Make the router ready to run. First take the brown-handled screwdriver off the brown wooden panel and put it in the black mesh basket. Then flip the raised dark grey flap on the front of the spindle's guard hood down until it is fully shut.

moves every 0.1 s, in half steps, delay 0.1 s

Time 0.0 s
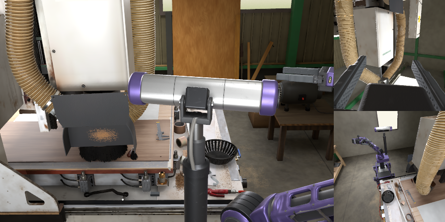C526 R579599498412507548452489413080e603622390

hold
R496504506501502496500
R486512514505504490500
R473522525508506482500
R464532534510508475500
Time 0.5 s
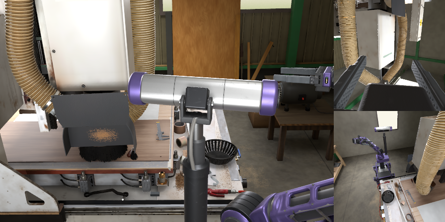C526 R577600500414510550450494414080e603621390

R456538542512510468500
R454542544512510464500
R453542547510510462500
R454542549508508463500e472470512
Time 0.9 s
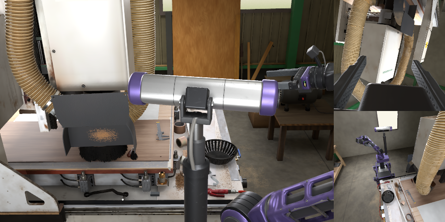C526 R567608509422525557445514418080e598616391

R452542549508506463500
R452544549508504463500
R454546551505504462500
R457546552505502460500
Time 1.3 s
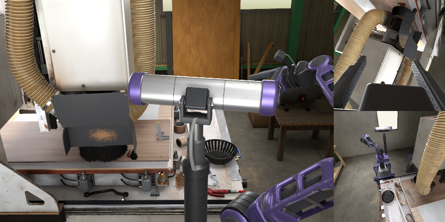C526 R557618520433542562448533421080e591609394

R455546552503500461500
R457546552501500461500
R460548553499496462500e458458554
R463548556499494462500e457460562
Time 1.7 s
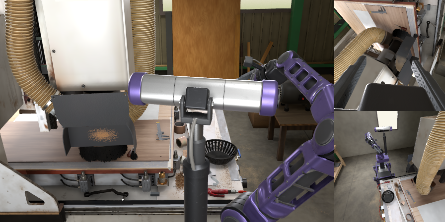C526 R548628531448559562460548422080e582599403

R466548559497492463500e451460569
R468550558497490463500
R473552561496486465500
R478552563494482466500
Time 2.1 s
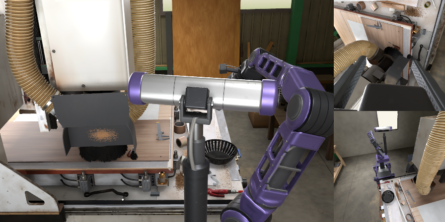C526 R541638544462573557480554418080e572591417

R483554564495478468500
R486556562498476471500
R490554561499472475500
R490550561501468478500
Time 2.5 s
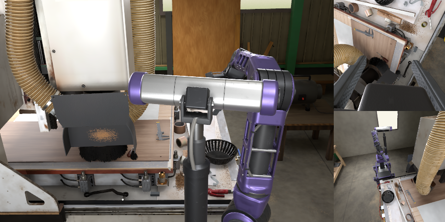C526 R537650557471582549507553415080e553586437

R489548557504466482500
R486552554505466483496
R479552548506466487500
R472552546509464488497
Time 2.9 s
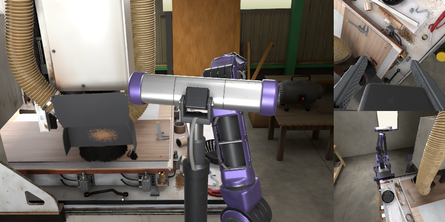C526 R534661569471585543535552422076e528590457

R464550543509464488500
R457550539509464488496
R452550537509462490500
R449552535509462490497
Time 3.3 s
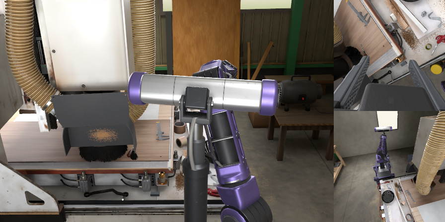C526 R526672578467586540559552438069e523596470

R443552536509464490500
R434552535510464492496e475534543
R433552533510464492500e474536541
R429552532510464492497e476538540
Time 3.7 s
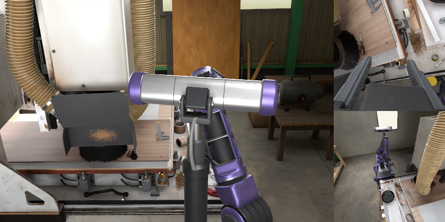C526 R513683586462586535576550460062e519603480

R426552531512464491500
R422554530512464491496
R422554530512464493500
R420554531511464494497
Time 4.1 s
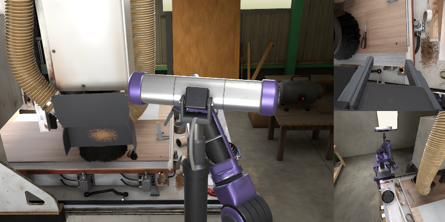C526 R497695593459586531587547486055e514612489

R417554530510464492500
R415554531512464491496e472562540
R413554529512464493500e472568540
R413556529513464495500e476574540
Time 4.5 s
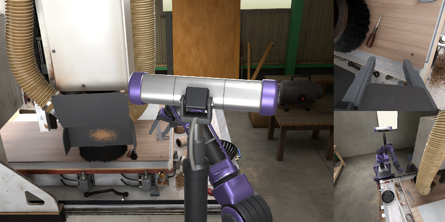C526 R479706599456586526590542514048e509624498

R417554530511466496500
R423548528511468496500
R435538521509474497500
R456526514508482497500
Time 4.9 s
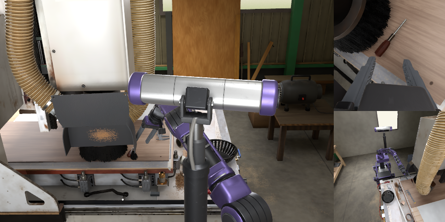C526 R461717605453586521585536539048e505641506

R476516509504490499500
hold
hold
hold
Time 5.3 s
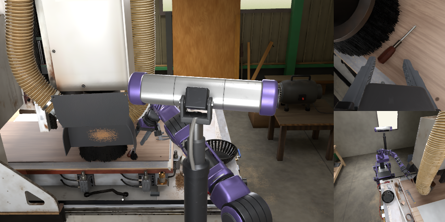C526 R457720607453586520582534545048e505649509

R498502501
R492512501504496501500
R485524499506490500500
R478534499506488498500
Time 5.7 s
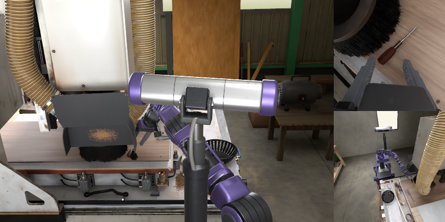C526 R456722607452585521581534548048e505649509

R476536504506488498500
R478534504504492501500
R482528504503496501500
R487522505
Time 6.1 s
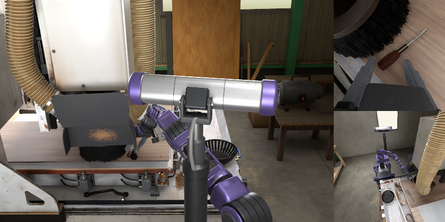C526 R451729607452585520578531554048e504656511

R491518503500500500488
R495510504
R496506501500500500478
R499504503
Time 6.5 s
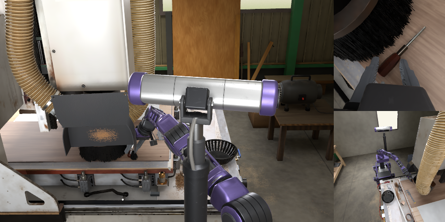C526 R449732608451585520578531555029e504661512

R498504501500500500490
R498504501500500500490
R498506501500500500490
R498506501500500500490
R498506501500500500490
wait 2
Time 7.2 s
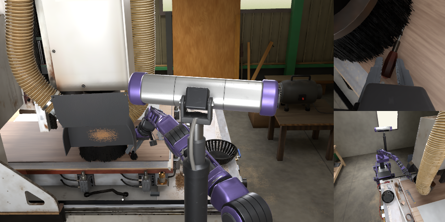C526 R449733608452585520578531555023e504662512

R513500500
R532492499
R558480500502502499500
R574466505
R588458508501504497500e521446494
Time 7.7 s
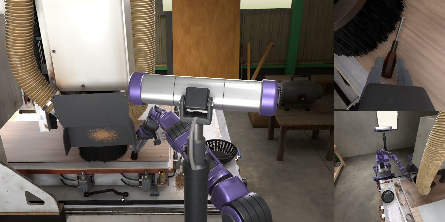C526 R455731608452585521578531554022e506655512

R596460512501506496500
R598466513502510495500
R604476518502512495500
R605484519502512495500
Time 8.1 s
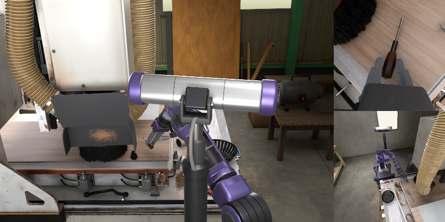C526 R475723611455586525581528551022e511644511

R606492521502512495500
R606498521504514494500e529488504
R606504521504514494500e527494505
R606506521504514494500e531498508
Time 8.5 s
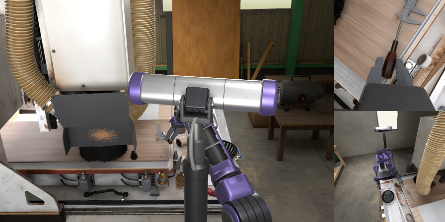C526 R498721615461587531587524544022e519640511

R608504523504516494500e533498509
R606504523506516494500e536500510
R606506523506514494500e536506510
R606510521504514494500
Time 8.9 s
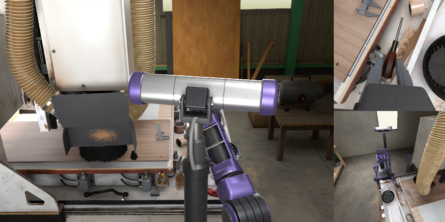C526 R524722620469587539592518534022e528640514

R604516522504514494500
R599532520505512496500
R591546516503510497500
R573558514503508497500
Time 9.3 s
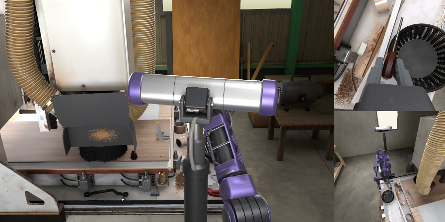C526 R543726624475587543595515526022e535644517

R555562510
R536552506
R520534503
R507516502
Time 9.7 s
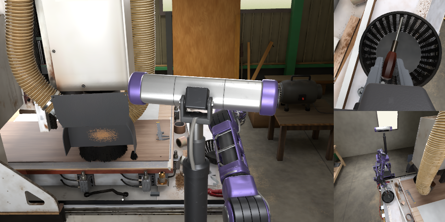C526 R556738626478587545597513523022e542652520

hold
hold
hold
R500514500
R500532500498500501500
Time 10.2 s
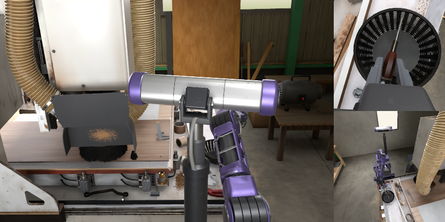C526 R557740627478586545597513523022e543654520

R500550500497500499500e499538509
R501556502e499544509
R500556500
R502548499
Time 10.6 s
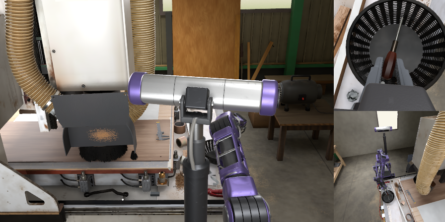C526 R557749627478587544597513523022e544661522

R500534500
R501524502498500501514
R500514500
hold
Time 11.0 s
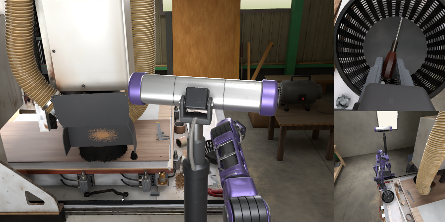C526 R557757627478587544597513523030e545667523

hold
hold
hold
hold
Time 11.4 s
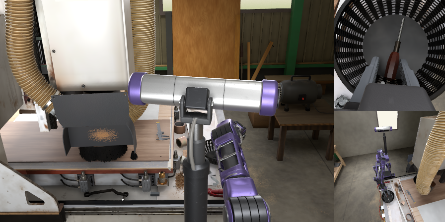C526 R557758627478587543597513523036e545667523

R499482498
R501462496
R499434492
R497418486
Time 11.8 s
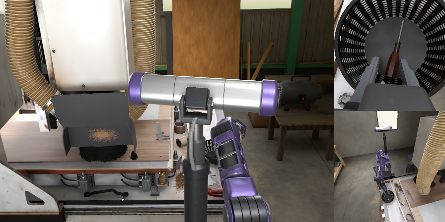C526 R557753626478587543597513523036e544661522

R491402482502498499500
R487398475502496499500e471414474
R473400467503492501500
R462408460504490501500
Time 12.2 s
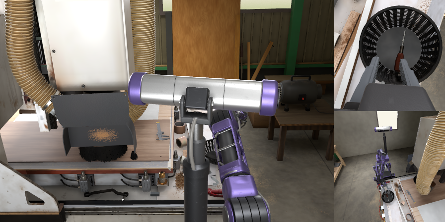C526 R555734623478587544596513524036e540647518

R454414455506488500500
R446418450507486502500
R445422448507484502500
R443422448507484502500e477428442
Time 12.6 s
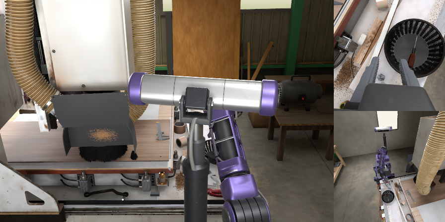C526 R546716613473584547594512533036e535627508

R441422449507484502500e478434440
R442422446507484502500e486436437
R444420446507484502500e491438435
R443422448507484502500e495444434
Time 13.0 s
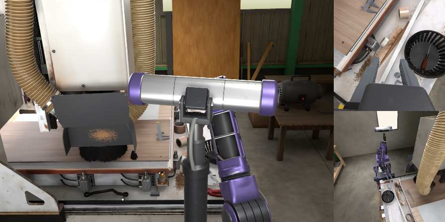C526 R532696600466581548588510545036e530608491

R443422448507484502500e497450433
R444422446507484502500
R442422446507484502500
R443422448507484502500
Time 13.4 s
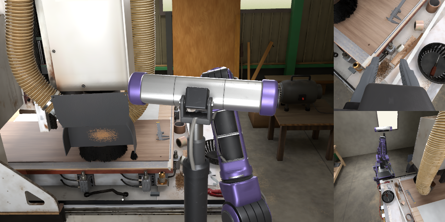C526 R521682590460578549583508555036e530600479

R443422448507484502500
R442422446508484504500
R442422446508484504500
R442422446509484501500
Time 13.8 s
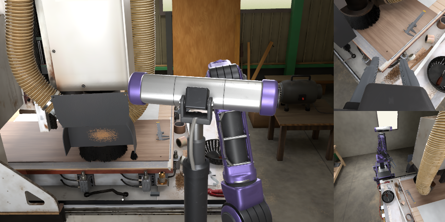C526 R509665579453574548576506564036e533592464

R439426448507484502500
R430428449507484502500
R424436453507486502500
R416444456505488502500
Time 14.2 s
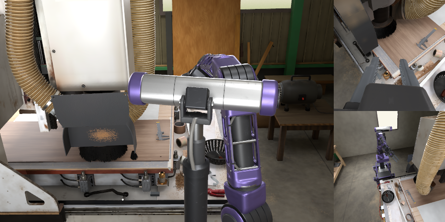C526 R496649568447571547568503573036e537588451

R410456462504490501500
R402466470504492501500
R405480477
R414494486
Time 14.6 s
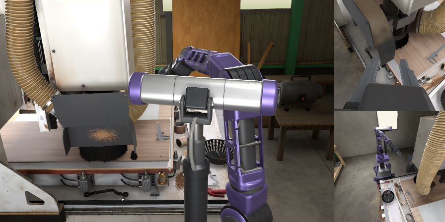C526 R476639559443568546563500578036e538587446

R433500492
R456500497
R480500497
hold
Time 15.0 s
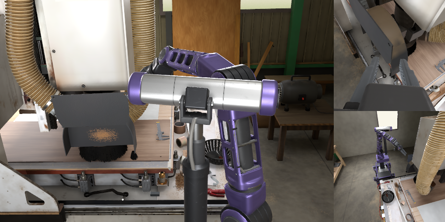C526 R461638557443568546562500578036e533588448

R500500500
hold
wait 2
R490512508
R480524516
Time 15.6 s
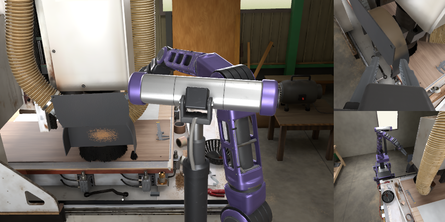C526 R461638557443568546562500578036e533588448

R470534522
R466538523500498500503e463512528
R462542524
R464540519
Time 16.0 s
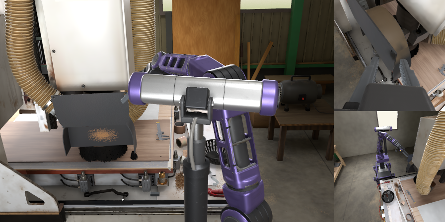C526 R456644561443568545562500578039e528589453

R482528496
R495516474
R503510461
R502518459500500500507
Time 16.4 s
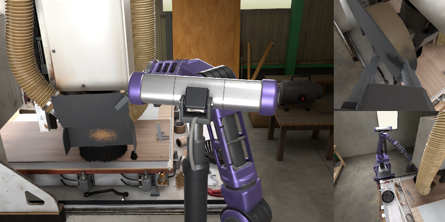C526 R451650561443568545562500579039e525590455

R507532461
R513546466500500500513
R520558472
R522568477500500500516
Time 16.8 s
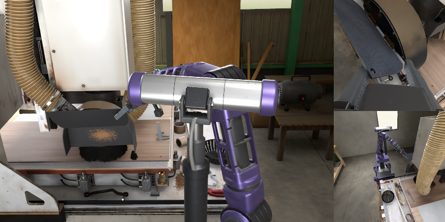C526 R452657553442568545562500579059e529588450

R524578489
R523582498498502501504
R517586505
R512586509
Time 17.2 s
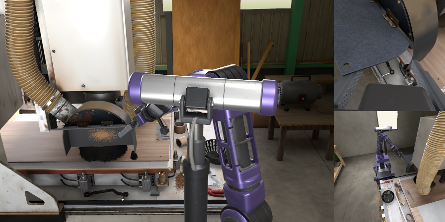C526 R457673550442568546562500578078e530589452

R507586521e470520551
R505582532e464528560
R501576544
R501568555500500500500
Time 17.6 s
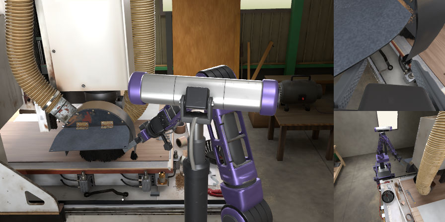C526 R459694555442568545562500578078e523595466

R502556563
R504542569
R507524568
R513508555
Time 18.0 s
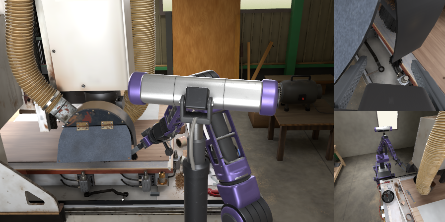C526 R460704567442568545562500579077e518601477

R528484524
R544466493
R552454473
R547456466
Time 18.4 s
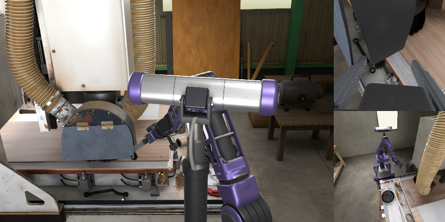C526 R466702573442568545562500578078e520602479

R529472456
R504492447
R473510461
R453522483
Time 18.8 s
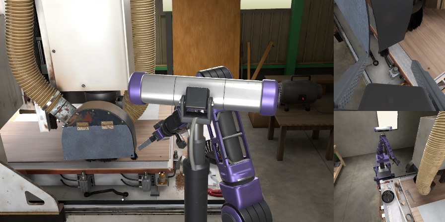C526 R472695564442568546562500578078e526596470

R449526506
R459522521
R477516532
R490512531
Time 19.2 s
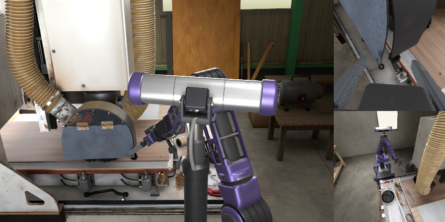C526 R462700564443568546562500578078e521598473

R499508528
R502504523
R501502515
hold
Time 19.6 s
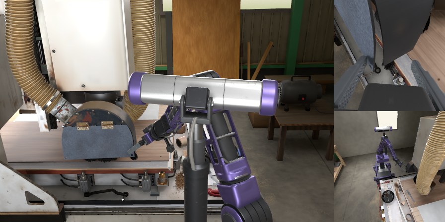C526 R461702570442568545562500578078e520601478

R501500502
hold
hold
R501500502
R500500506
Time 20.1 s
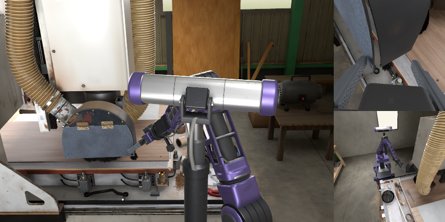C526 R461702570442568545562500578078e519602478

R501500508
R500500506
R499500504
R499500504
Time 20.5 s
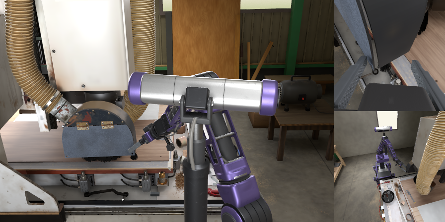C526 R461702572442568545562500578078e519602479

hold
R501500502
R501500502
R501500504
hold
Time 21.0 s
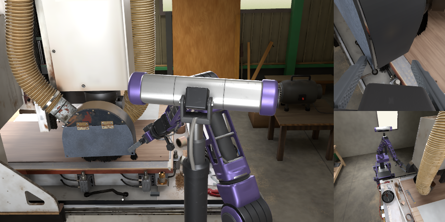C526 R461702572442568545562500578078e519603479

R499500504
hold
hold
R501500502
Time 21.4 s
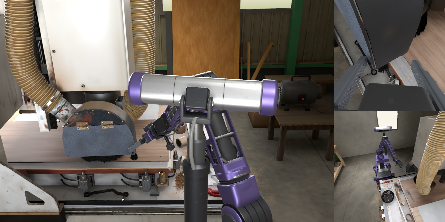C526 R461702573443568545562500578078e519603480

hold
R499500504
hold
R500500500
hold
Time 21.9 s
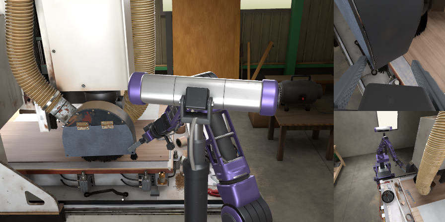C526 R461702573442568545562500579078e519603480

hold
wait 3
R505490490
R512480474
R519468457
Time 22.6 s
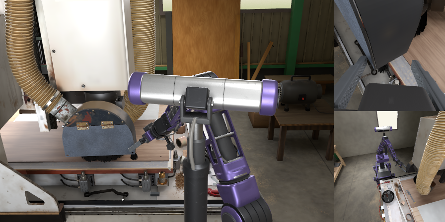C526 R462702573443568545562500578078e519602479

R525460446
R529454440
R529454439
R527456439
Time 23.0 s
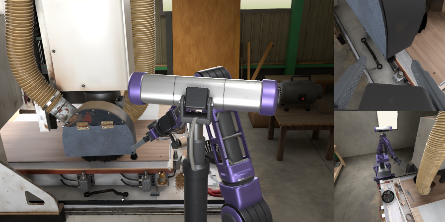C526 R468692560442568546562500578078e527593464

R527460446
R521468458
R513480472
R505490485
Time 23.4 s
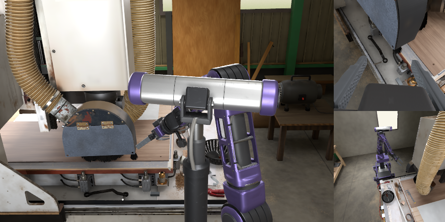C526 R472685550443568546562500578078e533589455

hold
hold
hold
hold
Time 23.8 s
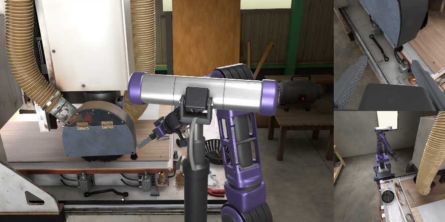C526 R473683549443568546562500578078e534588453

hold
hold
hold
hold
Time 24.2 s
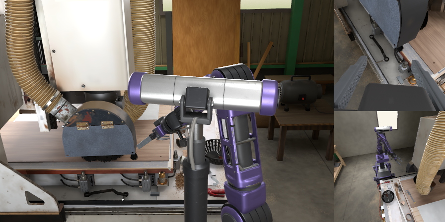C526 R473683549443568545562500578078e534588453

hold
hold
hold
hold
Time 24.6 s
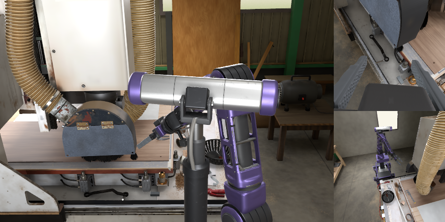C526 R473683549443568545562500578078e534588453

done
